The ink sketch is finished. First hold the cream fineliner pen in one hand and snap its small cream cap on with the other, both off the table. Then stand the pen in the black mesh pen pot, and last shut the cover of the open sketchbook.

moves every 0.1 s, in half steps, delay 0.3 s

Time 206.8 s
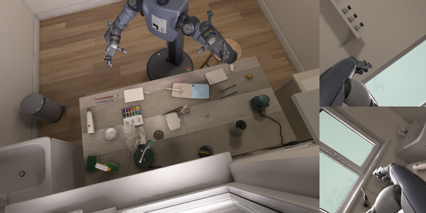C571 R422721405562491422422499438096t515488623i521606624m504606625r487607622l472604602e379787501 L550681375453483414412514546096t515512623i521394624m504394625r487393622l472396602e598757422

hold
R500496500 L500496500
R500484500e500484500 L500484500e500484500
R500468500e500468502 L500468502e498470500
R500456502e500458500 L501456502e500458500
R500448502e499452496 L500448502e506446501
R500450500e499452496 L500450500e504446501
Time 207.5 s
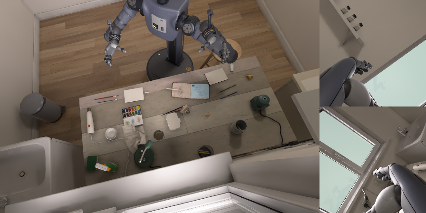C571 R422719405562491422422499438096t515488623i521606624m504606625r487607622l472604602e379785501 L549678374453483414412514546096t515512623i521394624m504394625r487393622l472396602e598755422

R500456500e499456498 L500454500e502454500
R500460500e500460500 L500460500e500460500
R500460500e500460500 L500460500e500460500
R500460500e500462500 L500462500e500462500
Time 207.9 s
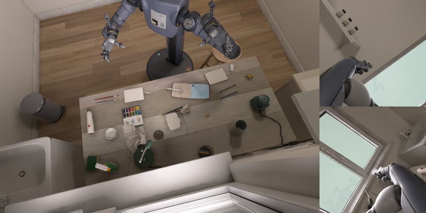C571 R422708405562491422422499438096t515488623i521606624m504606625r487607622l472604602e379775500 L550667375453483414412514545096t515512623i521394624m504394625r487393622l472396602e599744422

R500464502e500464502 L500464500e498464500
R500464502e501464502 L500464500e498466500
R500468500e503466507 L500468500e496472499
R500480500e502476509 L500480502e494484499
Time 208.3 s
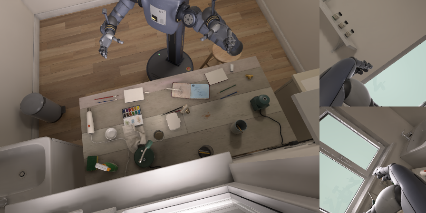C571 R422699405562491422422499438096t515488623i521606624m504606625r487607622l472604602e379766500 L550658375453483414412514545096t515512623i521394624m504394625r487393622l472396602e599735422

Le495498497
hold
hold
hold
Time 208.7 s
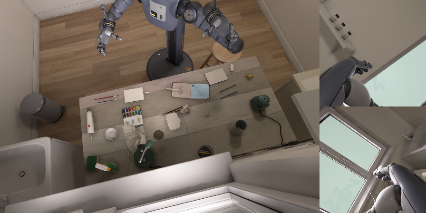C571 R422693405562491422422499438096t515488623i521606624m504606625r487607622l472604602e380759501 L550653375453483414412514545096t515512623i521394624m504394625r487393622l472396602e598729422

hold
L500498500
Li499500500m500513500r500505501
Li496500500m500539491r500528499l501515506
Li495500500m501557468r501560478l505546502
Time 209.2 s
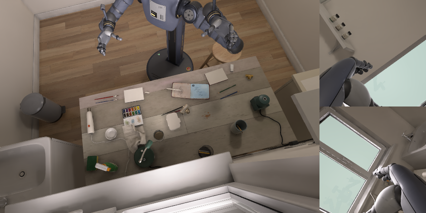C571 R422693405562491422422499438096t515488623i521606624m504606625r487607622l472604602e379759501 L550653375453483414412514545096t515512623i521394624m504394625r487393622l472396602e598729422

Li495500500m502548453r502560452l507564478
Lm502524459r503536447l506549454
Lm501506478r502509465l503521458
Ll500500478
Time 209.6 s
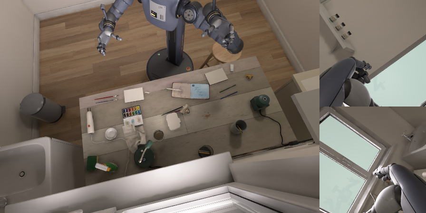C571 R422693405562491422422499438096t515488623i521606624m504606625r487607622l472604602e379759501 L550653375453483414412514545078t515512623i517395624m505443607r486439613l474426609e598729422

Ll500499493
Lm500500499r500500499l500499497
Ri499500500m500490500r500497501 Lr500500499l501500498
Ri497500500m500466493r500476499l501488505 Ll501500498
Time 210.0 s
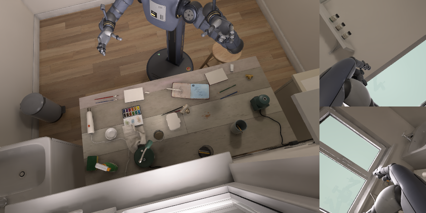C571 R422693405562491422422499438096t515488623i521606624m504606625r487607622l472604602e379759501 L550653375453483414412514545072t515512623i515395624m506456575r490460567l478461563e598729422

Ri495500500m501445471r501442481l504457504 Ll501500499
Ri495500500m502450457r502439455l507437481
Rm502471460r503460449l506448456
Rm501491479l503476456
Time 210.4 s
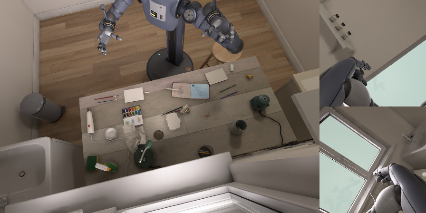C571 R422693405562491422422499438092t515488623i519606624m504584623r487592622l472598605e379759501 L550653375453483414412514545072t515512623i515395624m506456574r490460566l479461560e598729422

Rm501498492l500498474
Rm500500495l500502491
Rr500501496
Rm500500497
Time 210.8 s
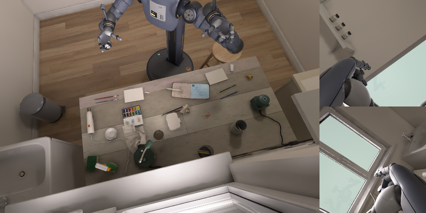C571 R422693405562491422422499438072t515488623i515605624m506544579r490540571l479538565e379759501 L550653375453483414412514545072t515512623i515395624m506456574r490460566l479461560e598729422

hold
hold
hold
hold
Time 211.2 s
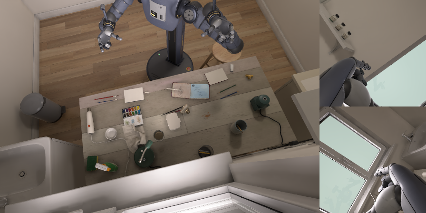C571 R422693405562491422422499438072t515488623i515605624m506544575r490541566l478539560e379759501 L550653375453483414412514545072t515512623i515395624m506456574r490460566l479461560e598729422

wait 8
Le493502494
Le481510483
Le471518475
Le466520471
Le462520468
Le456520467
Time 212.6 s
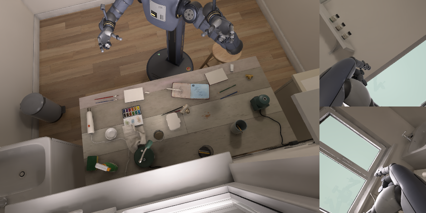C571 R422693405562491422422499438072t515488623i515605624m506544575r490541566l478539560e379759501 L550653375453483414412514545072t515512623i515395624m506456574r490460566l479461560e596730420

Le453520466
Le448518467
R500502500t500503501i500492502 L499502498t500497501i500508502e451516472
R503510497503500505500t500511502i500483500 L494510482510504494500t500489502i500516500e478506487
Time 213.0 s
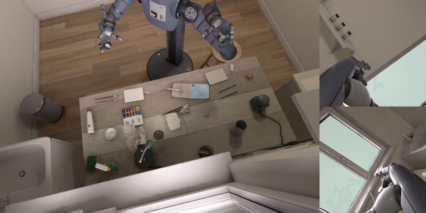C571 R422693405562491422422499438072t515488623i515605624m506544575r490541566l478539560e379759501 L550653375453483414412514545072t515512623i515395624m506456574r490460566l479461560e587735413

R508524494508498510500t500511501i500484497 L488524462520506484500t500489501i500516497e507496504
R515538489512498517500t500512500i500488492 L484542445528510476500t500488500i500512492e518498512
R520550486517496525500t500509497i501488483 L477558433534512471500t500491497i501513483
R521560482518496527500t500510492i501489486 L470572429532512469500t500490492i501511486
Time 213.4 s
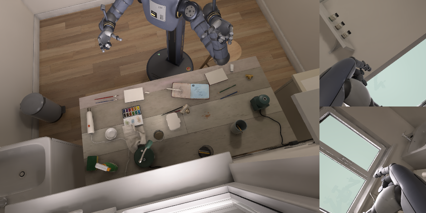C571 R422695405562492422422498438064t515491624i515597625m506544575r490541566l478539560e379759501 L549654373451486414413514547065t515509624i515403625m506456574r490460566l479461560e579738408

R519566482520496527500t500513484i501490491 L462584433526508467500t500487484i501510491
R521566482520494527500t500510485i501490498 L458592443519506465500t500490485i501510498
R523562483520492527500t501510489i501495500e489480493 L458596453514506466500t501490489i501505500
R523564483520492527500t501510496i500495500e492480490 L458600461514506466500t501490496i501505500
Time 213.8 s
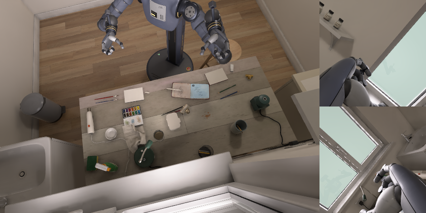C571 R426706402564512424424493435040t515506622i516578610m506544575r490541566l478539560e377756502 L543667359445517418421520558040t516494622i516422610m506456574r490460566l479461560e582739410

R521564482518494527500t501510499i500497500e497484487 L458602469516506467500t501490499i500503500
R520562484519492525500t500502499i501495499m500500499l500500499 L456604477514506466500t500498499i501505499m500500499e498530518
R520562484519492525500t500497500i500498500m500500499 L455606483514506466500t500503500i500502500m500501500e498530518
R520564484519492525500t500501500m500499500 L453606491514508468500t500499500e504520517
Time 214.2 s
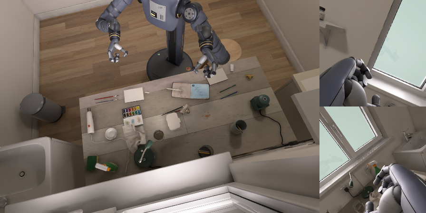C571 R430721398562537431430488430022t516519607i517570608m506544575r490541566l478539560e376753501 L534690348449541425430531565022t516481607i517430608m506456574r490460566l479461560e582747415

R520562484519490525500m500500501 L455606498514508468500m500500501e508516516
R520562486519490525500t501505500 L456608504512508468500t501495500e505514515
R520562486517490525500t501504498i501495498m500500499r500500499 L457608508512508468500t501496498i501504498m500500499r500500499l500500499e501514513
R520564486517490525500t501502500i500501500m500500499r500499500 L457608517512510468500t501498500i500499500m500500499r500501500l501500500e497516512
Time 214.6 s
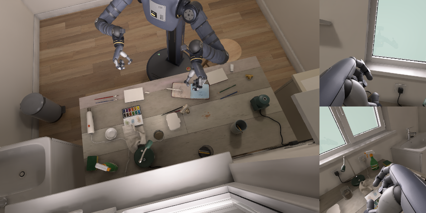C571 R435736395557557441437485424018t517522607i517566608m506544574r490541566l478539559e376750497 L524714344458561433443540572018t517478607i517434608m506457574r490460566l479461560e583752419

R518564486517490525500i500501500m499500500 L458606523512510468500i500499500m500499500r500500501l501500500e494518509
R520564486519490523500m500500501r500500501 L458606531512512468500m500500501r500500501l500500501e491520510
R520564486519488523500 L461604536512512468500e487522509
R519566488517488525500 L463602545510512467500e485524511
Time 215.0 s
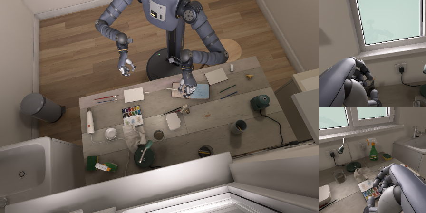C571 R439751392549575454446485417011t517527606i518564607m506543574r490540566l478539559e378748491 L515739347472576441459546579011t517472606i518435607m506457574r490460566l479461559e583756422

R519568490519488523500 L463600551510512467500e483528510
R519568490519488523500 L465596560509514469500l500500499e482528514
R521570491519488523500 L468592566509514469500e484528517
R522572493519488523500 L470586575509516469500e485528519
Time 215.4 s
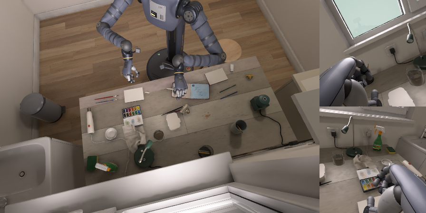C571 R443767389537588470456488411013t518527607i517567608m506543574r490540566l478539559e382746485 L507763355487585450478547585013t518473607i518433608m506457575r490460566l479461560e581761424

R522574495519486523500 L472582582509518471500e487528522
R523578497517486525500 L477574589512518474500e491526522
R523580499514486528500 L480566592515518479500e493524523
R520574501509488525500 L486558577516516485500
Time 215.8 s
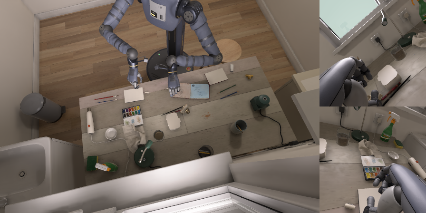C571 R447783388523596487466495406013t518527607i517567608m506543575r490540566l478539559e389746478 L500784370504590456499544590013t518473607i518433608m506457575r490460566l478461559e577767428

R514564501504490517500 L491552553512512493500
R508550502502494511500 L495544528507506497500
R502538500 L498536508502502499500
R500522500 L500522500
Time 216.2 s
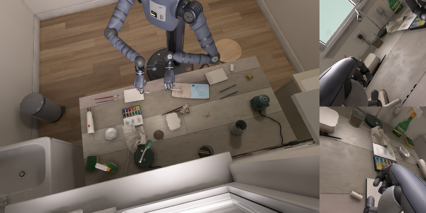C571 R451800388504600499477500403013t518527607i517567608m506543575r490540566l478539559e398748472 L496799389513592464518534592013t518473607i518433608m506457575r490460566l478461559e575773433

hold
hold
hold
hold
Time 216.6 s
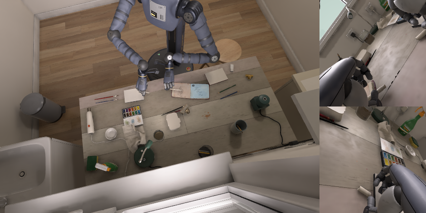C571 R452809388500600500480500402013t518527607i517567608m506543575r490540566l478539559e401751471 L496807393514593466521531593013t518473607i518433608m506457575r490460566l478461559e576774436

R500518498 L500516498
R502532499502502500500 L500530498
R502524500 L500524498
hold
hold
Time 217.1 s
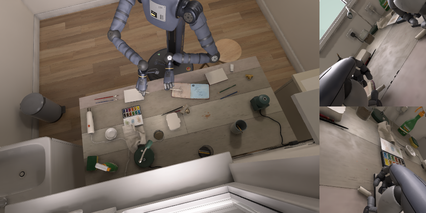C571 R452811388500600500480500402013t518527607i517567608m506543575r490540566l478539559e402752472 L496808393514593466521531593013t518473607i518433608m506457575r490460566l478461559e576774436

hold
hold
hold
R500504498
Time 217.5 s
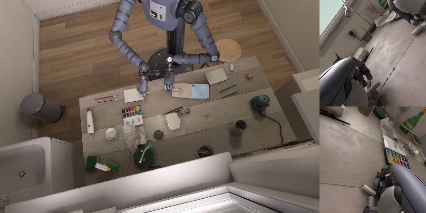C571 R452814388500600501479501402013t518527607i517567608m506543575r490540566l478539559e403753472 L496811392514593466521531593013t518473607i518433608m506457575r490460566l478461559e576775437

R500508500
R500512500 L500502502
R500512500499500498500
R502512500 L500502500
R500512502
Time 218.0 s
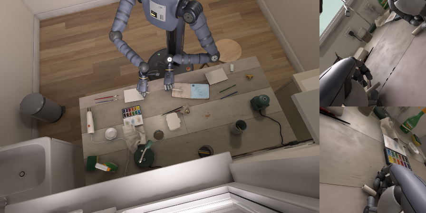C571 R452815388500600501479501402013t518527607i517567608m506543575r490540566l478539559e404754472 L496811392514593466521531593013t518473607i518433608m506457575r490460566l478461559e576775437

R500500500t500499500 L500500500
hold
R500500500
hold
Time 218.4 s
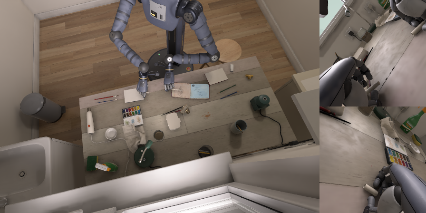C571 R452816388501600499479500402013t517528606i517567607m506543575r490540566l478539559e404755472 L496811393514593466521531593013t518473607i518433608m506457575r490460566l478461559e576775437

hold
hold
Rt500505500i500495500 L500506498502498500500t500495499i500505500
L500512498
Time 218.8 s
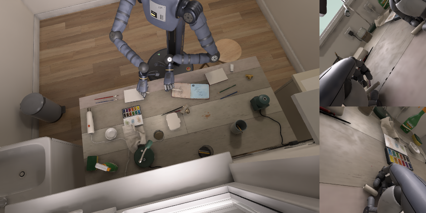C571 R452816388501600500479500402014t518527606i517567607m506543575r490540566l478539559e404755472 L496812393514593466521531593013t518473607i518433608m506457575r490460566l478461559e576775437

hold
Ri501495500 L500502502t500498500i501505500
Rt500501500i501495500 Li501505500
Rt500502500 Lt500499500i501505500
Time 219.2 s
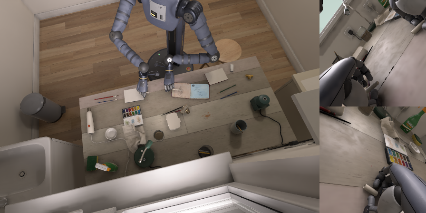C571 R452816388501600500479500402009t518530607i518564608m506543575r490540566l478539559e404755472 L496813392514593467520530593008t518470606i518436608m506457575r490460566l478461559e576775438

Rt500503500i500495500 Lt500498500i500505500
Ri499500500 Lt500497500i500505500
Rt500501499i500498499m500500499r500500499 Lt500496500i500505500
Rt501503498i501497498m500500497r500500497l501500498 Lt500501500i500501500
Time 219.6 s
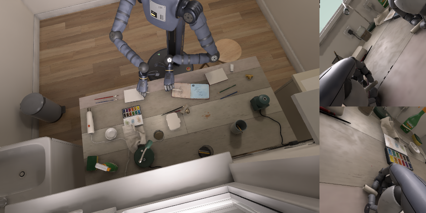C571 R452816388501600500479500402004t518532607i519559608m506543575r490540566l478539559e404755472 L496813392514593467520530593003t518467606i519441608m506457575r490460566l478461559e576775438

Rt501504497i501494497 Lt500498498i500502498m500500499r500500499
Rm500500497r500500497l501501497 Lt500496497i501505496m500500497r500500497l501500497
R500498500t500506497i501494497m500500497r500500497 L500498500t501494497
R500484500m500500497r500500497l501500498 L500484500i501506497m500500497r500500497
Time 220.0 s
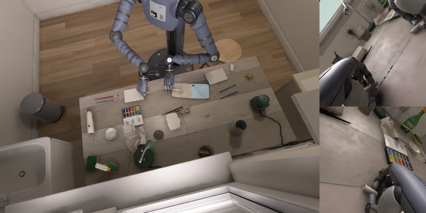C571 R452816388501600500479500402003t518533606i518558607m506543573r490540565l478539559e404755472 L496813392514593467520530593000t518466607i518445609m506457574r490460566l478461559e576775438

R500468500500498502500t500506497i501494497m500500497r500500497l500500498 L498470500500502500500t501493498i502507497m500500497r500500497l501499498
R493460496500492502500m500500497r500500497l500500498 L486462497500510498500i501507497m500500497r500500497l501499498
R485456492498484501500m500500497l500500498 L473460494499520496500i501507496m500500497r500500497l500500498
R477462486493474503500m500500497r500501497l500501498 L455466489499534494500m500500497r500500497l500500498
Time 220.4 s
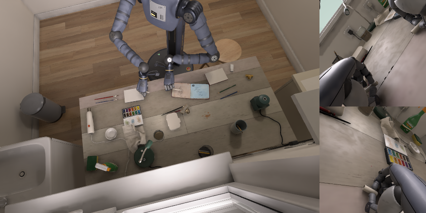C571 R452814388501600500479500402001t518534606i519557607m507543570r490540562l479540556e403754472 L496812392514593467520530593000t518465605i519445608m506457572r490460563l479461557e576775437

R470468480491468504500 L443474489500546492500
R468470480490466506500m500501497l500501498e463468510 L441480490498550491500t500493497m500500497r500499497l500499498
R469470482490466506500r499501499e465466508 L446482495497550493500
R471474485490466506500 L448484502497552495500
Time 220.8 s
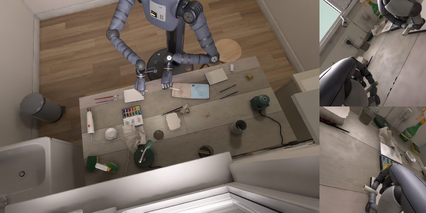C571 R449806386499600497491497400001t518534606i519557607m507543566r491540559l479540553e398750472 L490804391511593465535530589000t518465606i519445608m506457568r490460560l479460554e575773433

R471476485488466505500 L452488505495552497500m500499498r500499499l500499499e507466469
R469474484488468507500m500501499r500501499l500501499 L453490507492550498500e507466471
R468474486488468507500 L454492512492552498500
R472476487486468507500 L456496514492552498500m500499499r499499499
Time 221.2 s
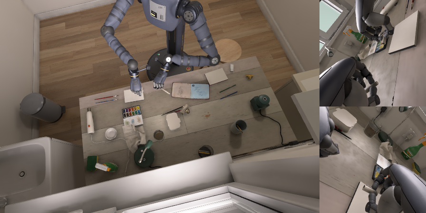C571 R442799381496599489517490402001t518534606i519557607m507544563r490541557l478541551e391743474 L477800390502592460568528568000t518465606i519445608m506457565r490459557l479459552e574767425

R472476487486468507500 L456498514490550500500
R472476489486468509500 L457498515489550502500
R470476489484468508500 L459500519489550502500
R472478489484468508500 L458504521487550503500
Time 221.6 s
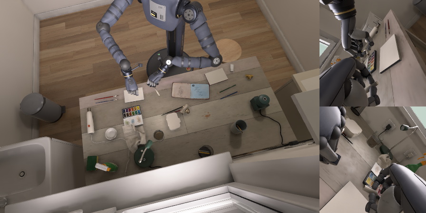C571 R435794378494597478542483411002t518534606i519557607m507545562r490542556l478542551e386737477 L466798392488589456589529535000t518465606i519445608m506456563r490459557l478458552e575761419

R471476491482468508500 L458506521485550503500
R475478494482468508500 L458506521485550505500
R475480492482468508500 L456508520484548506500
R477484494481466510500 L456512522484548506500
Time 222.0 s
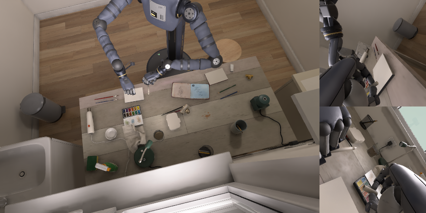C571 R429788375495594465563476426002t518534606i519557607m507545562r490542556l478542550e382732478 L456798396470585456595532497000t518465606i519445608m506455563r490458556l478458551e573756414

R481484495479468509500 L456514520484546506500
R486488497482474506500 L461514515486538507500
R491492502486480505500 L471510510488530505500
R502502511493488504500 L478500497493520503500
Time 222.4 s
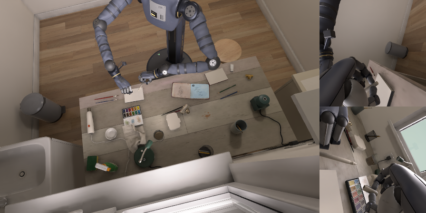C571 R423783373499588452580472447002t518534606i519557607m507545562r490542556l478542550e381737482 L446799401451578460585532458000t518465606i519445608m506455563r490458556l478458551e566748405

R508510518498494501500 L481490485
R507508512 L489492487498502500500
R503502505
hold
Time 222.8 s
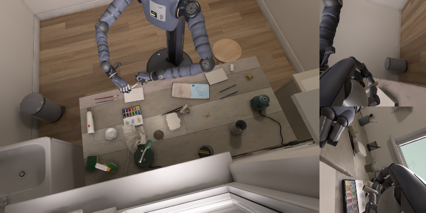C571 R422782373504582443588471463002t518534606i519557607m507545562r490542556l478542550e381742484 L438801403439572466571531437000t518465606i519445608m506455563r490458556l478458551e555737397

hold
R502500500499494506500 L502498500500504498500
R506500501498488510500 L502496499501506496500
R506498499498488510500 L500496498501504496500
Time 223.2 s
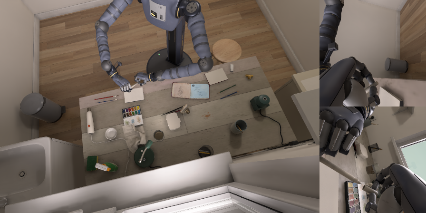C571 R423783374504582443589470464002t518534606i519557607m507545562r490542556l478542550e381743485 L437800401439572466571530436000t518465606i519445608m506455563r490458556l478458551e553735396

R504498499499492506500 L502500499501502496500
R504498501499496504500 L502500500500502498500
R502500500500498502500
hold
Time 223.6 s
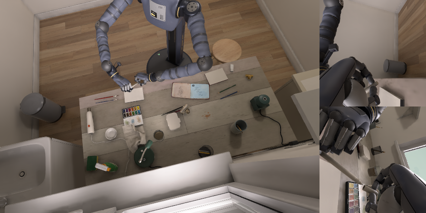C571 R424783374504582442592475471002t518534606i519557607m507545562r490542556l478542550e382743483 L437800401440573468570529434000t518465606i519445608m506455563r490458556l478458551e550730395

hold
R501500504 L497498495
R502502509500502498500 L496496493
R504504507 L496496493
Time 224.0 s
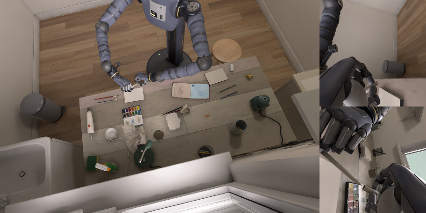C571 R424783374503581442593477473002t518534606i519557607m507545562r490542556l478542550e382743483 L437800401440574469569528434000t518465606i519445608m506455563r490458556l478458551e550729394

R505504505e496494501 L495496495
R503504505
L499498498
R501500502 L498498500
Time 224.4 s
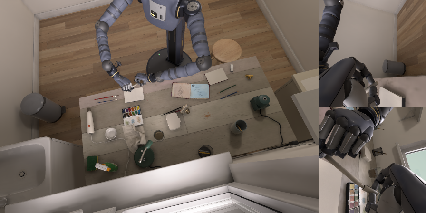C571 R425783376504581442593476472002t518534606i519557607m507545562r490542556l478542550e381743484 L437799399440574469569528434000t518465606i519445608m506455563r490458556l478458551e549728394

R500500502500504498500 L498498501500498502500
R498502501501508494500 L496500501499496504500
R497502503500510492500 L496500501501496504500
R499502504500510492500 L496500499501496504500
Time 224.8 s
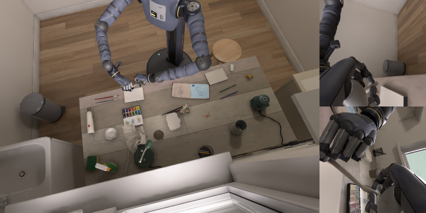C571 R425784376504581442593476472002t517534606i519557607m507545562r490542556l478542550e381742484 L436799399440574469569528434000t518465606i519445608m506455563r490458556l478458551e548727394

R499502504500510492500 L496500499500494502500
R500500502499510494500 L498500500500496502500
R498500501501508494500 L498500500500498502500
L498500500500498502500
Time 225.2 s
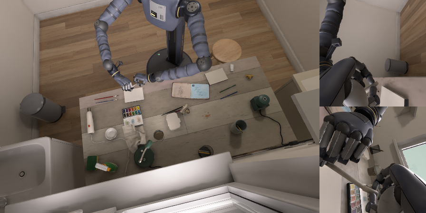C571 R425784377504581442589471465002t517534606i519557607m507545562r490542556l478542550e379743486 L435799399439572467570531436000t518465606i519445608m506455563r490458556l478458551e550732395

hold
hold
hold
R500500500498502500500t501510495i502489494m500499501l500499501 Lt502489495i503512492m500500501r500499500
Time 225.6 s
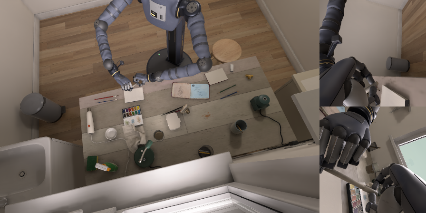C571 R424784377504582442586468460002t517534606i519557607m507545562r490542556l478542550e379743488 L434799399439571466572531437000t518465606i519445608m506455563r490458556l478458551e551735396

R500502500499504498500t502517491i503484490r500501501 L498500500500498502500t502483490i504517487
R500502502500502498500t503518490i504483489m500500501r500501500 Lt502482489i504518486
L500498500500500500500t503481489i505519486
R501500502t503518490l501501500 Li504519486m500500499
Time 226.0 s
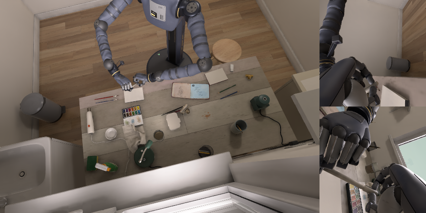C571 R424784377504581442585467460001t517534606i519556607m507545563r490542556l478542551e379744488 L434799399439571465572531438000t518464606i519445608m506455563r490458556l478458551e551735396

L498498500
R501502502m500500499 L497496497
R503504505 L497496495
L497496493
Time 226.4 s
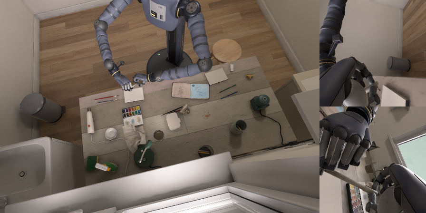C571 R424784377504581442585467459000t517535606i519556607m507545563r490543556l478542551e378744488 L434799399439571465572532438000t518464606i519446608m506455563r490457557l478458551e551736396

R504506507 L497494493
R506508508 L496492493
R506510510 L496492491
L496492491
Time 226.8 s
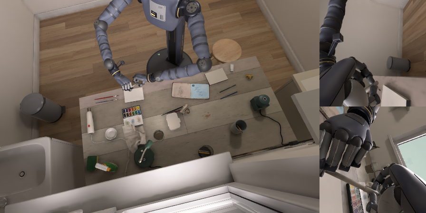C571 R424784377504581442585467459000t516535606i519556607m507545562r490543556l478542551e378744488 L434798398439571466572532438000t519464606i519446608m506455563r490457557l478458551e551735396

hold
hold
hold
hold
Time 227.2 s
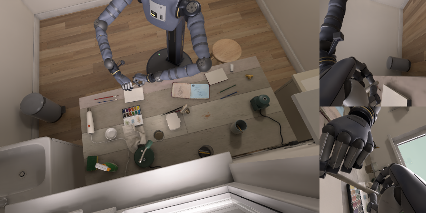C571 R425784378504581442585466459000t515535606i519556607m507545562r490543556l478542551e378744489 L434798398439571466572532438000t519464606i519446608m506455563r490457557l478458551e550735396

R503508505 L499494496
R502504500 L500496500
R500502498 L501500502
R499498496 L503502503
Rt506519488i504483490 L503502505
R497496497 L503502505
hold
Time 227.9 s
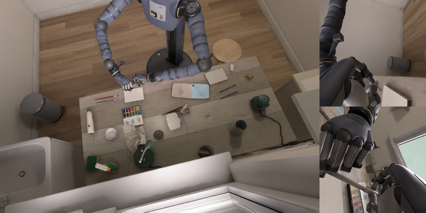C571 R425785378504582442585467459000t516535606i519556607m507545562r490543556l478542551e378744488 L434798398439571465572532438000t519464606i519446608m506455563r490457557l478458551e551736396

hold
hold
R500500500500500500500
hold
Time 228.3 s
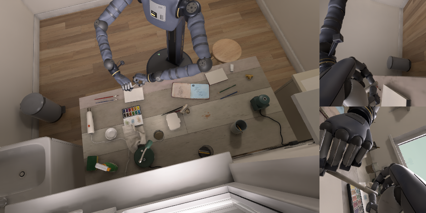C571 R425785377504582442585467459001t517535607i519556607m507545562r490543556l478542551e378744488 L434798398439571465572532438000t518464606i519446608m506455563r490457557l478458551e551736396

hold
hold
R500500500
hold
Lt502482490i504519485r500499499l500500499
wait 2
Rt503510495i502491496
Rt499500500i500499500
Rt500498500i500501500
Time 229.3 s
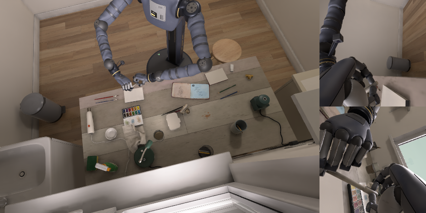C571 R425785378504582443585467460001t517535607i519556607m507545562r490543556l478542551e378744488 L434799399439571465572532438000t518464606i519446608m506455563r490457556l478458551e551736396

Rt500497500i499503500
Rt500496501i499504499
Rt500493500i498509500m500499503r500499502l500499501
Rt500492500i498512500m500499506r500500504l500498505
Rt501496499i499509501r500499504l500499503 L500500500
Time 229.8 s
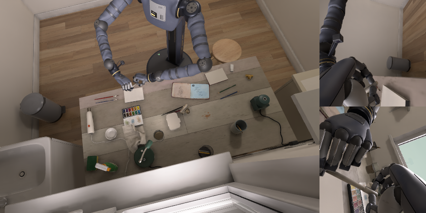C571 R425785378504582442585467459004t516532607i519557607m507545562r490543556l478542551e378744488 L434799399439571465572532438000t518464606i519446608m506455563r490457556l478458551e551736396

Ri500504500m500500506l501497504
Rm500500506r500497504l501498503
Ri500499500m500500505r500498504
Rm500499503r500499504
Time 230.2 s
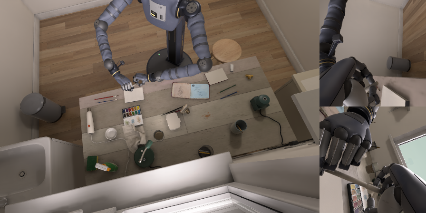C571 R425785378504582442585467459017t517525607i517569608m507544567r490543560l478540555e378744488 L434799399439571465572532438000t518463606i519446608m506455563r490457556l478458551e552736396

Rm499500502r500500502l500500501
Rm499500502r500500502l500500501
hold
Rl500501501
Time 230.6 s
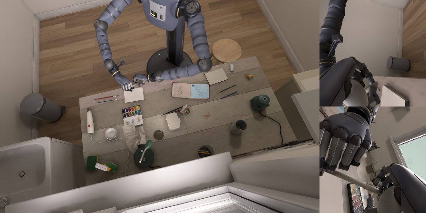C571 R425785378504582442585467459016t517525607i517568608m507543573r490540564l479538558e378744488 L434799399439571465572532438000t518464606i519446608m506455563r490457556l478458551e551736396

hold
R499490506
R496472516
R501466521503502497500 L517492479507492506500
R513480524508506494500 L544478445519480517500
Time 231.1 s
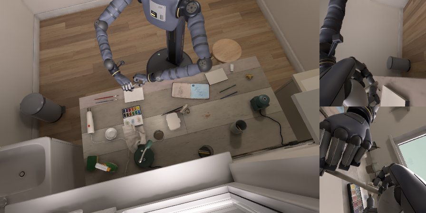C571 R425785378504582443585467459016t517525607i517568608m506543575r490540566l479539559e378744488 L434799399439571465572532438000t518464606i519446608m506455563r490457556l478458551e551736396

R526496521513508491500 L566470421525472526500
R532506514515508489500m500500499 L574468413526468529500
R533512510515508489500 L572466412526468529500
R533514510514508491500 L568466413526466529500
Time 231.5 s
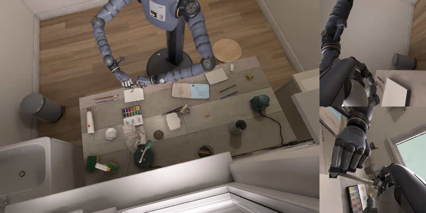C571 R426780383505584445583466456016t517525607i517568608m506543575r490540566l479539559e375740491 L440795391436569465574543449000t518463606i519446608m506455563r490457556l478458551e557737398

R533516510514508491500e506484483 L565466417526466529500e545506527
R535516506514508491500e509486481 L567466417524466530500e538502523
R538516505514508491500e511488480 L567464417524466530500e534504522
R542518506514508491500 L566466419524466530500e530504521
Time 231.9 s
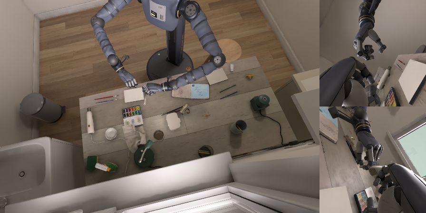C571 R434783385509589455577465447016t517525607i517568608m506543574r490540566l479539559e375737489 L456788372431562462571567479000t518463606i519446608m506455563r490457556l478458551e573740405

R542516506514510491500 L566466423523466532500e524502518
R542516506516510492500 L565466425523466532500e519502515
R542516506514510491500 L565466427523466532500e516502512
R544516504514510493500 L564466429521466534500e510502509
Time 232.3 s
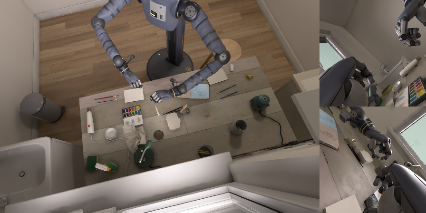C571 R443787387513593464571466438016t517525607i517568608m506543574r490540566l479539559e377735485 L471780353428553455555583510000t518463606i519446608m506455563r490457556l478458551e580740410

R544518504514510493500 L564466429520466536500
R544518504514512491500 L566468429520468536500
R546518507514512491500 L565468433520470536500
R546516507514512493500 L565468433518470535500
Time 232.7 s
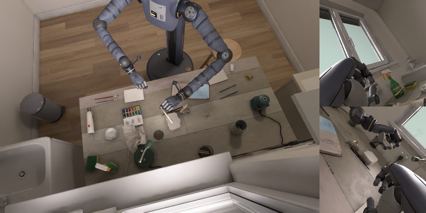C571 R452790388516595474564470429016t517525607i517568608m506543574r490540566l479539559e381735480 L485771336429543445526589536000t518463606i519446608m506455563r490457556l478458551e584740413

R546516507514514493500 L565470435518468537500t503483491i504519484
R546516507514514493500 L566472438517468539500
R546516507514512493500 L566472438517470539500
R548518507514514493500 L566472440517472539500e492498492
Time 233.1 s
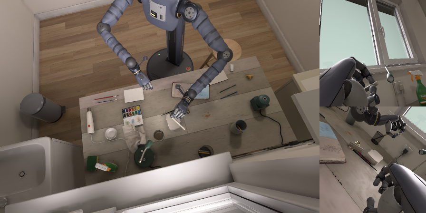C571 R463794390520596483555475421016t517525607i517568608m506543574r490540566l479539559e387739476 L500764320432533434491585552000t518463606i519446608m506455563r490457556l478458551e585741414

R548516507514514495500 L567474442515472541500
R547516509514514495500 L569474442515472541500
R547516511514514493500 L569478444515472541500
R547516511514516493500 L568480446515472541500
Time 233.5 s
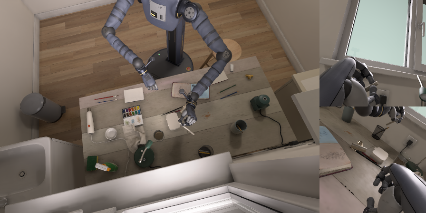C571 R473798391524597492545481413016t517525607i517568608m506543574r490540566l479539559e393745473 L516757306439523424455569556000t518464606i519446608m506455563r490457556l478458551e584742413

R547516511514516495500 L568482446515472541500
R545516511512516495500e535516490 L572484447515472543500
R545514511512516495500 L572488447513472542500
R547514511512516495500 L575490446513472542500
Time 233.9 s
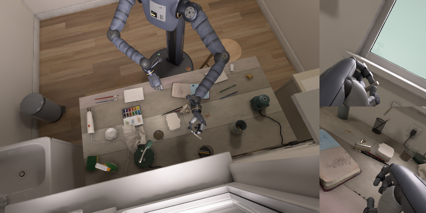C571 R484802394528596499534489406016t517525607i517568608m506543574r490540566l479539559e401750471 L532752293451514414425543550000t518464606i519446608m506455563r490457556l478458551e580743411

R541514510511514496500 L564500454512476538500
R531510507509510496500 L549512466509482531500
R519504507505506497500 L529522480506488520500e477498486
R507500504 L512530493
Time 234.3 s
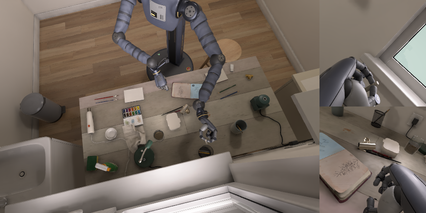C571 R494805396532595504522497402016t517525607i517568608m506543574r490540566l479539559e409754469 L549750281465509407407511536000t518464606i519446608m506455563r490457556l478458551e573744407

R502500500 L502526500
L498512501
hold
hold
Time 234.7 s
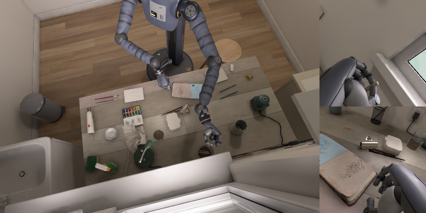C571 R498806397534594506518500402016t517525607i517568608m506543574r490540566l479539559e413756469 L554756277471509405404499529000t518464606i519446608m506455563r490457556l478458551e568744405

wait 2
L504512499497500503500
L508528500494500507500
L508548502494500507500
L504562501
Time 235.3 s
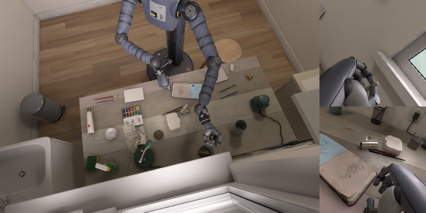C571 R498806397534594506518500402016t517525607i517568608m506543574r490540566l479539559e413756468 L554756277471508405404499529000t518464606i519446608m506455563r490457556l478458551e567745405

L502566500498500501500
L500564502
L500554502
L500542500
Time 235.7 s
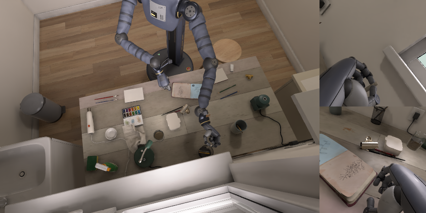C571 R498806397534594506518500402016t517525607i517568608m506543574r490540566l479539559e413756468 L556768277470504405405496529000t518464606i519446608m506455563r490457556l478458551e563749405

L500528500
L500516502
L502508500
hold
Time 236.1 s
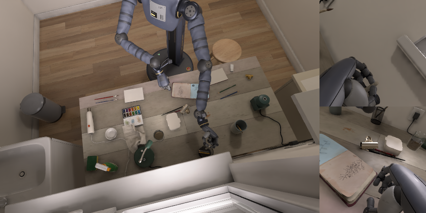C571 R498806397534594506518500402016t517525607i517568608m506543574r490540566l479539559e413756468 L556779277470504405405496530000t518464606i519446608m506455563r490457556l478458551e555752404

hold
hold
Lt502491496i502511493
Lt500501500i500501500
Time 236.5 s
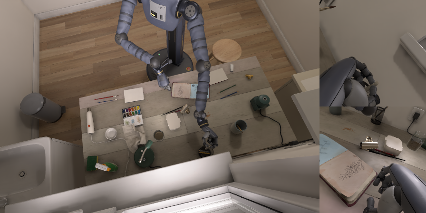C571 R498806397534594506518500402016t517525607i517568608m506543574r490540566l479539559e413756468 L556781277470504405405496529000t518464606i519446608m506455563r490457556l478458551e552752403

Lt500502500i500499500
Lt500503500i500497499
Lt500503499i500496499
Lt499508500i499490499m500501503r500501502l500501501
Lt499511501i498487500m500501507r500504504l501502505
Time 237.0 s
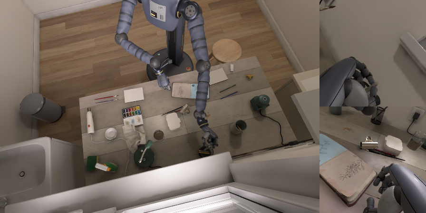C571 R498806397534594506518500402016t517525607i517568608m506543574r490540566l479539559e413756468 L556781277470504405404496529001t518466607i519445609m506455563r490457556l478458551e552752403

Lt499507502m500502507r500501505l501501504
Lt500503500m500501507r500503505l501502504
Lm500500505r500500506l501501504
Lt500499499l500501504
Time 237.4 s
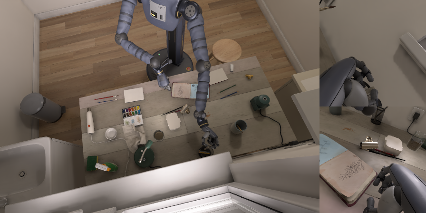C571 R498806397534594506518500402016t517525607i517568608m506543574r490540566l479539559e413756468 L556781277470504405404496529012t517473606i518436608m506456566r490458557l478460552e552752403

hold
L498502501m500500501r500500502
Ll501500501
hold
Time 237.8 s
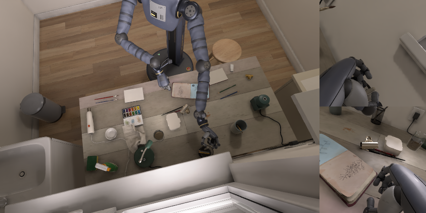C571 R498806397534594506518500402016t517525607i517568608m506543574r490540566l479539559e413756468 L556781277470504405404496529018t517476607i517430608m506457573r490460564l479461558e552752403

hold
L501492502
L503476507
L506460516e564494517
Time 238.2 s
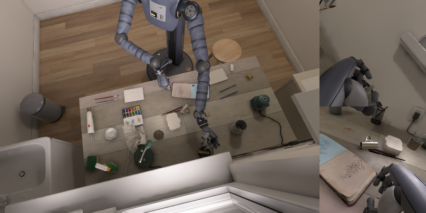C571 R498806397534594506518500402016t517525607i517568608m506543574r490540566l479539559e413756468 L556781277470504405404496529017t517476606i517430608m506457574r490460566l479461559e552753403

L510444529
L511440540
R500500502 L512442544
L511450542
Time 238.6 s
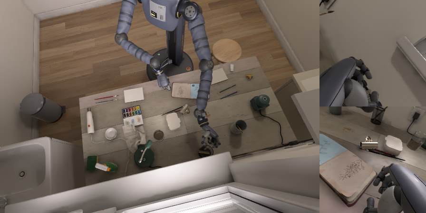C571 R498806397534594506518500402016t517525607i517568608m506543574r490540566l479539559e413756468 L556776279471504404404496529017t517476606i517430608m506457574r490460566l479461559e560752406

L508460535
L507474524
L502488511
hold
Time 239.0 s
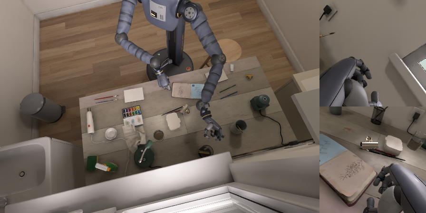C571 R498806397534594506518500402016t517525607i517568608m506543574r490540566l479539559e413756469 L559764288471504404404496529017t517476606i517430608m506457574r490460566l479461559e578748412

hold
L500500500
hold
Li500500501
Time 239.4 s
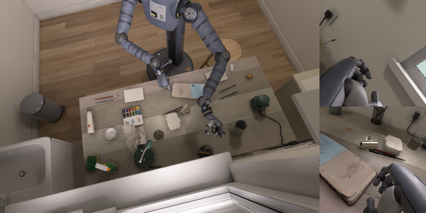C571 R498806397534594506518500402016t517525607i517568608m506543574r490540566l479539559e413756469 L560761291471504404404496529017t517476606i517430608m506457574r490460566l479461559e582746414

Lt501504507i499494509m499499508r500501502
Lt501516515i500481516m498490530r500502517l501504509
Lt501527517i503470515m498462547r497481546l499495533
Lt498529510i505475507m498441541r495447553l495466548
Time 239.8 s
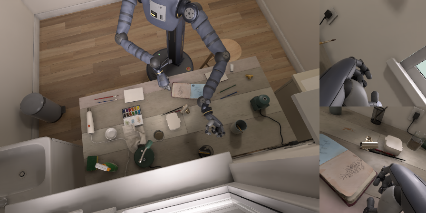C571 R498806397534594506518500402016t517525607i517568608m506543574r490540566l479539559e413756469 L560761291470504405404496529017t517475606i517430608m506457574r490460566l479461559e582746414

Lt498521503m499446522r496434536l491436534
Lt498510499i502493498m500474504r500449511l493441512
Lt499505499m500489500r502481499l498466496
Lr501492499l500487494
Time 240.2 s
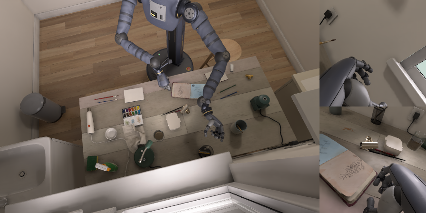C571 R498806397534594506518500402016t517525607i517568608m506543574r490540566l479539559e413756469 L560761291471504405404496529072t518500624i519401626m504425621r488445611l479458592e582746414

L500500502500500498500t499494501i500507502m500504500r500502499l501502501
R500496500500502500500 L495502511502500492500t499485501i500517502m500511500r500510499l501507503
R500490498498504500500 L491504522504502482500l501506503
R501486496498504500500 L496506534506506473500t500489500i500511500m500511500r500512500l500508503
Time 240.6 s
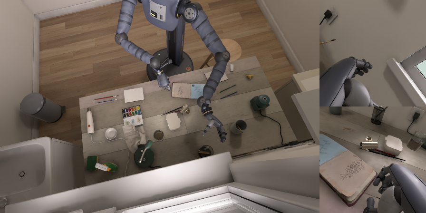C571 R498806397534594506518500402016t517525607i517568608m506543574r490540566l479539559e413756469 L560761291471504405404496529096t516511623i521394624m504395626r487397622l472399604e582746414

R501484494498504500500 L502508544509510469500t500489500i500509500m500511500r500513500l500510503
R503482495496506499500 L506510551508518467500t500488500i500510500m500512500r500513500l500518502
R503484495496506501500 L507514557506528466500t500488500i500510500m500512500r500512500l500515501
R501488494498506501500 L511516558503538472500t500490500i500511500m500512500r500512500l500511500
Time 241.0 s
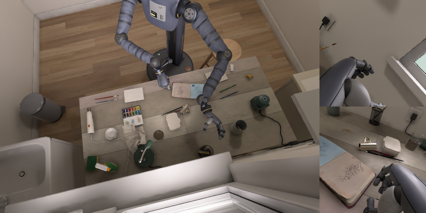C571 R498805397534594504516499401016t517525607i517568608m506543574r490540566l479539559e413756468 L559762296469511405405507531073t515496625i521411626m504406626r487407621l472405607e586744416

R501490494500506500500 L513516557497544477500t500491500i500505500m500512500r500507500
R501492494500506498500 L516518555496546483500t500498500i500506500m500506500r500505500l500503500
R501496494498506500500 L518518554495548485500t500497500i500504500m500505500r500503500l500502500
R501498496498504500500 L520518554495548485500t500498499i500504499m500502499
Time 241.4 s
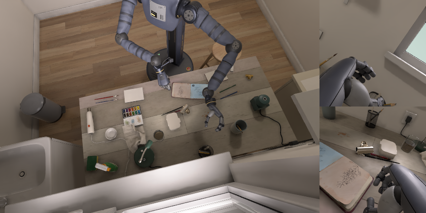C571 R498801395534594501511497401016t517525607i517568608m506543574r490540566l479539559e414756468 L560765308455523414418527550046t515483625i521423626m504421626r487423621l472424609e598731423

R501500496500504500500 L519518558497548485500t501489498i500507499m500504499
R501500496500506500500 L518518564496548483500t500498500i500501500m500501500
R501502496500506498500 L518520570492546482500
R499502496500506498500 L517524574487542476500m500499500
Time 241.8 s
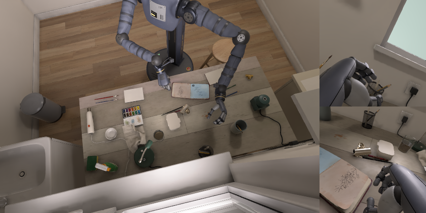C571 R499800394534594499507496400016t517525607i517568608m506543574r490540566l479539559e415756468 L563770321431528433445539573034t515478625i521429626m504429626r487428621l472427609e603718427

R499504496500506500500 L514528577482540473500
R500506498500506500500 L514528577476536472500t500501500
R500506498500506498500 L513528577472532473500
R500508498500504498500 L513530577470528472500
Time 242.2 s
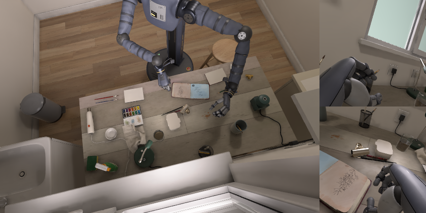C571 R499801393535594498503497400016t517525607i517568608m506543574r490540566l479539559e416757468 L567775337418537457479550584030t515476624i521431626m504430625r487429621l472427609e604712428

R500512498500504498500 L510532578468528472500
R500514498502506499500 L510532578468530472500
R499516496502506499500 L510532578467530474500
R499518498502506499500 L512534579467528476500
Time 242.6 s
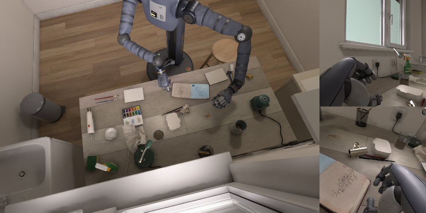C571 R499802392536593497499497400016t517525607i517568608m506543574r490540566l479539559e418758468 L570782355418549469512566574031t515477624i521430626m504430625r487429621l472427609e604713428

R498518500502506499500e504502501 L513536575469528476500
R499516498 L509532566472526479500
R500512498502504500500 L506528551479520485500
R500508500 L503528530487512493500
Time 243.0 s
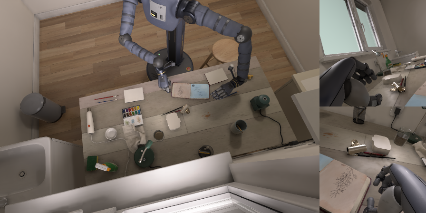C571 R499806391537593497494499400016t517525607i517568608m506543574r490540566l479539559e420760469 L573790373423558473541577550031t515477624i521430626m504430625r487429621l472427609e605714429

L502528511
L500520502
R500500500
hold
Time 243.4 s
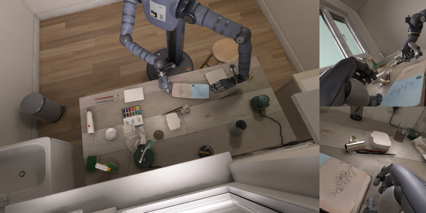C571 R499809391537593497491500400016t517525607i517568608m506543574r490540566l479539559e421761469 L575797384426563475556577530031t515477624i521430626m504430625r487429621l472427609e605718430

hold
R504512501499498498500i500501500 L496518499500502498500
R508526500 L494538499
R506530499 L494538501
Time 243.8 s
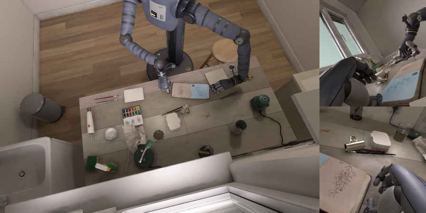C571 R499809391537593497491500400016t517525607i517568608m506543574r490540566l479539559e421761469 L575799384426563475556578530031t515477624i521430626m504430625r487429621l472427609e605721430

R506526499 L496528501
R506516499 L491514502
R510504500 L487504501
R512500501 L487498501
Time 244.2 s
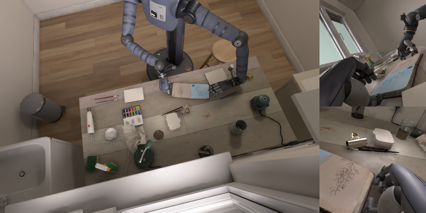C571 R500814391538593497492500400016t517525607i517569608m506543574r490540566l479539559e422763470 L574806384426563476556577529031t515477624i521430626m504430625r487429621l472427609e605727431

R510500500t500499500 L489496502t500501500
Rt500499500 L492494500
L494488501500500500500t502498500
L494478501499500494500
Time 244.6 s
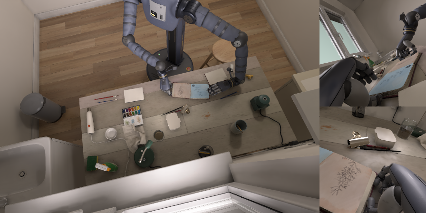C571 R502815391537593497492500400016t517525606i517569607m506543574r490540566l479539559e425763470 L572807385427563476557577529033t514478624i521430626m504430625r487429621l472427609e605728431

R508500502 L489468502497500485500t504494500
L485460501497500477500t504492499
Ri500500501 L479458501497500470500t505491499
L475458502498500467500t505490499e487394495
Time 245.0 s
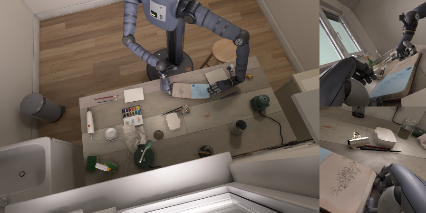C571 R502815390537593497492500400016t517525606i517569607m506543574r490540566l479539559e425763470 L571804385430567475560574529037t513482625i521430626m504430625r487429621l472427609e605723430

Ri500499501 L472458504498500467500t505489499
Rt501499501 L470460503498500467500t505488499
L467462502498500467500t505487498
L462464503497500469500t506487498
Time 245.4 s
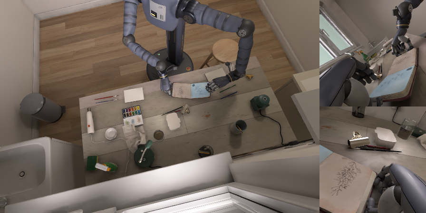C571 R502815390538593496492500400017t517525606i517569607m506543574r490540566l479539559e425763470 L568795385448581474576558528037t513482625i521430626m504430625r487429621l472427609e603702428

Rt501500500 L460468503497500469500
L458470502497500469500t506487498
L456474504497500469500
L454476503498500467500t506486497
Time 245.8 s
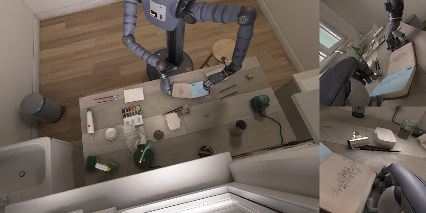C571 R502815391538593496492499400017t517524607i517569608m506543574r490540566l479539559e425763470 L563788385471591471589536527034t514480625i521430626m504430625r487429621l472427609e597682429

L454480503498500467500
L452484503497500469500
L453488505499500471500t506487497
Rt502500500 L460492505500500473500t506486497
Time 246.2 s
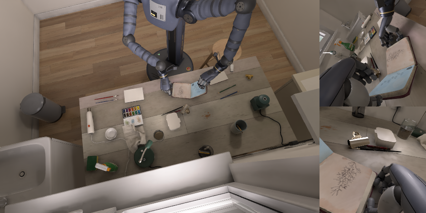C571 R502815391537593496492499400017t517525606i517569608m506543574r490540566l479539559e425763470 L556782386497595469596512526033t514478625i521430626m504430625r487429621l472427609e591667433

L461496507501502478500e582582546
L461498507501502480500t507487498e574598528
L458500504498502475500e543592492
R506500501i500501500 L452502503497500470500e518586459
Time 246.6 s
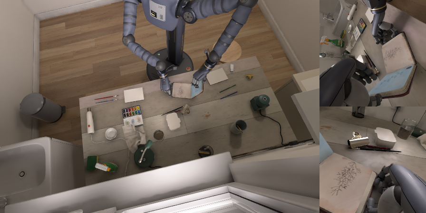C571 R502815391538593496492499400017t517525606i517569608m506543574r490540566l479539559e425763470 L549778387520593468596489526031t514477624i521430626m504430625r487429621l472427609e596667441

R500500500i500501500 L450506503497500469500t509488498
R494498501t501500500i500500499 L451508501497500469500t509488498
R479488501 L452512501497498469500
R461478501t499500500i500499500 L454516503498498467500
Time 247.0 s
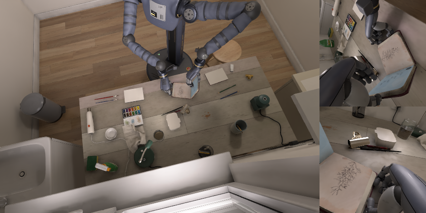C571 R502815391538593496492499400017t517525606i517569608m506543574r490540566l479539559e425763470 L540776387539585466591468526031t514476624i521430626m504430625r487429621l472427609e606686441

R444466501e446482504 L454520503498500467500
R436456503t499500500e437476504 L454522503500500467500
R436456503e438476508 L455524506500500467500e401618450
R444462503 L460524505497500469500e410572456
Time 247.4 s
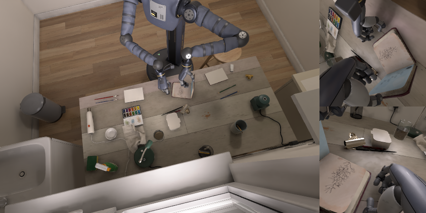C571 R496811392538593496492499400017t518525606i517569607m506543574r490540566l479539559e420763471 L532777388560571464580447527032t515477624i521430626m504430625r487429621l472427609e602719425

R467478500 L475518502498500481500
R490494500
hold
Lt506491498
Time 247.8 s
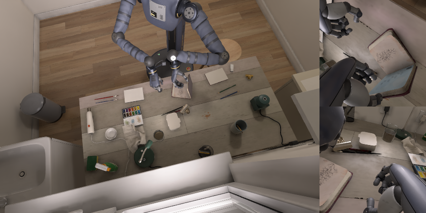C571 R483802392538592496492499400017t517525606i517569608m506543574r490540566l479539559e407758473 L523779389575554463565429529030t515476624i521430626m504430625r487429621l472427609e581746413

hold
hold
Lt506492498
R503502497
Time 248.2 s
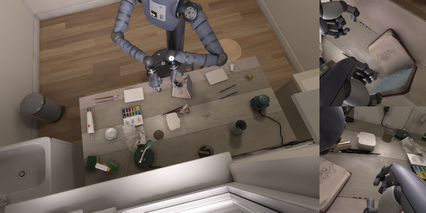C571 R483802393538593497492499400017t517525606i517569608m506543574r490540566l479539559e406757473 L522779389576553463564429529029t516475624i521430626m504430625r487429621l472427609e578747412

hold
Lt505493498
hold
Lt505493499
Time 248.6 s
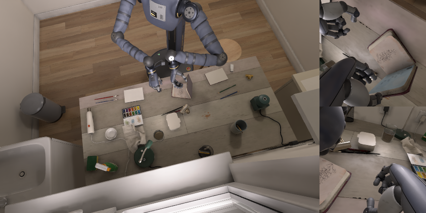C571 R483802392538593497492500400017t517525606i517569608m506543574r490540566l479539559e406757473 L522779389576553463564429529030t516475624i521430626m504430625r487429621l472427609e578747412

R489492502 L502506500t505502500i500491500m500492501r500492500l500492500
R469474503 L502500500t505511500i500484500m500485500r500487500l500486500e502492499
R454460502 L498494501t505514500r500487500e499486494
R450456503 L493490503t502514500r500492500e494488490
R450456504 L491498512501500502500t496508500l501498500e496490493
R452456505 L494516527505500503500t495504500e505488497
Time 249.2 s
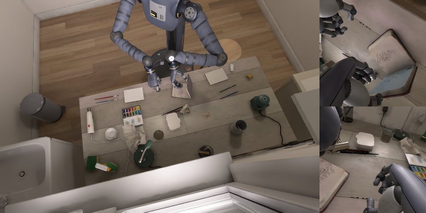C571 R480800392538593497492500400017t517525606i517569608m506543574r490540566l479539559e403756474 L523779389576554463564429528040t518478624i521423626m504423626r487422622l472420610e578747412

R456460504 L490532526509500506500e506494499
R464470504 L478540513512502511500
R473476502 L471542501515502514500
R482482500 L472546495519500515500
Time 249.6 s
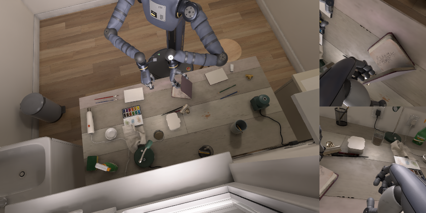C571 R469790393538593496492499400017t517525606i517569608m506543574r490540566l479539559e394750476 L521780392575556464565429527062t517491624i521415626m504415625r487415622l473412609e578744410

R487490501 L479548495519500515500
L485548494519502515500
L489542493519502517500
L493536494517502516500
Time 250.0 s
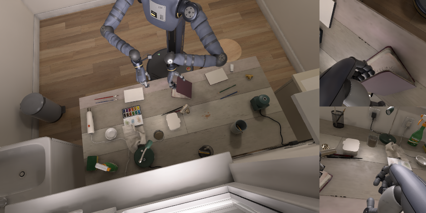C571 R462784394538592497492500400017t517525606i517569608m506543574r490540566l479539559e389747478 L515790393569566471572433519062t516492624i521415626m504415625r487414621l473412610e577746411

L495530495515502514500
L497522495514500511500l499500500
L499514498510500509500
L498506500l499500499
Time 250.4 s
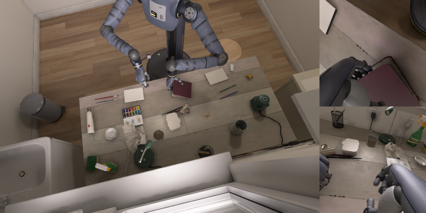C571 R461784394538593497492500400017t517525606i517569608m506543574r490540566l479539559e389747478 L512800392561577480579440508062t516492624i521415626m504415625r487414622l473412609e580747413

L496502501
L492504500
L492504500
L494506501l500500501
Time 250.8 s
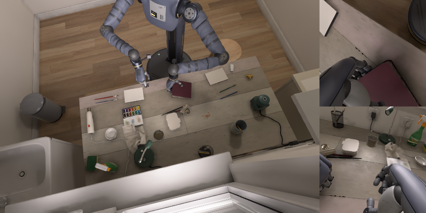C571 R461784394538593497492500400017t517525606i517569608m506543574r490540566l479539559e389747478 L511803392556582486583444503062t516492624i521415626m504415625r487414622l472412609e581747414

L494506501i501496499l500501501
L494508501i501494499l500501501
L491508502i501492500
L485506503i501489500
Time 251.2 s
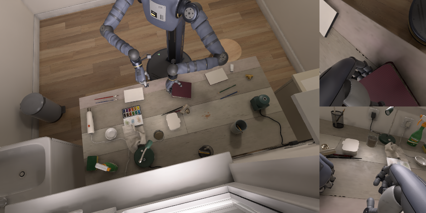C571 R462784394538593497492500400017t517525606i517569608m506543574r490540566l479539559e389747478 L510804392556582486583444504060t516492624i520419625m504415625r487414622l472411609e580748414

L474498504i501488501
L467482502499500504500i500496500
L472462504495498511500i500503500
L491446504493496521500
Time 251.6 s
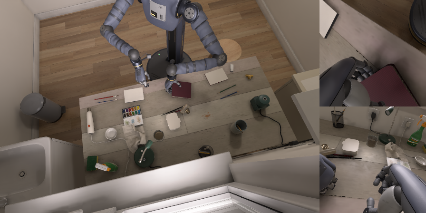C571 R462784394538593497492500400017t517525606i517569608m506543574r490540566l479539559e389747478 L508805392555582486583444504062t516492624i521415625m504415625r487414622l472412610e578750413

L510440502492496527500
L522442501489494528500
L533444502491494529500
L540446503493494529500
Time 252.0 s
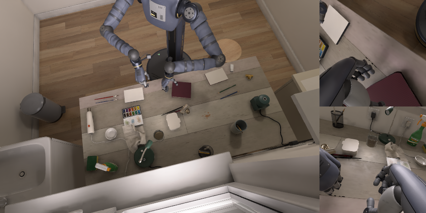C571 R461784394538592497492500400017t517525606i517569608m506543574r490540566l479539559e389747478 L502798393548586484587452506063t516492624i521413625m504415625r487414622l472412610e578749413

L546448505493494529500
L550450504493494529500
L549456503494494527500
L540464503495494521500
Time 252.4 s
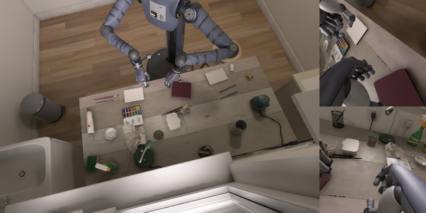C571 R462784394538593497492500400017t517525606i517569608m506543574r490540566l479539559e389747478 L508785393529593479595473513063t516492624i522414625m504415625r487414622l472412610e595732420

L528472503496496518500
L521478499497496514500
L515488499500498508500
hold
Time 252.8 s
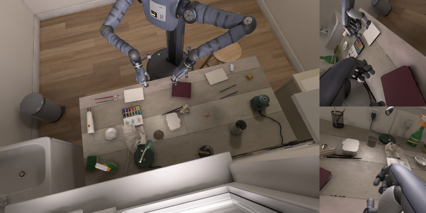C571 R462784394538593497492500400017t517525606i517569608m506543574r490540566l479539559e389747478 L518776394512596475598493518063t516492624i522414625m504415625r487414622l472412610e605696433

L502500500500500500500
L500500500
hold
hold
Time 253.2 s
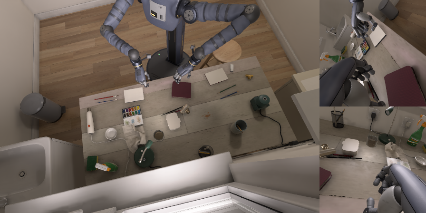C571 R462784394538593497492500400017t517525606i517569608m506543574r490540566l479539559e389747478 L521773394505597475598500520063t516492624i522414625m504415625r487414622l472412610e605687438

hold
R500498502
hold
hold
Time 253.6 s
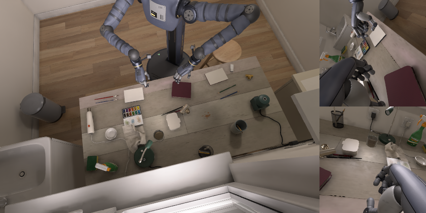C571 R462784394538593497492500400017t517525606i517569608m506543574r490540566l479539559e389747478 L521773394505597474598500520063t516492624i522414625m504415625r487414622l472412610e605687438

hold
hold
hold
hold
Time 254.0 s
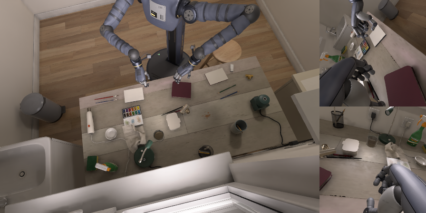C571 R462784394538593497492500400017t517525606i517569608m506543574r490540566l479539559e389747478 L521773394505597474598500520063t516492624i522414625m504415625r487414622l472412610e605687438

done
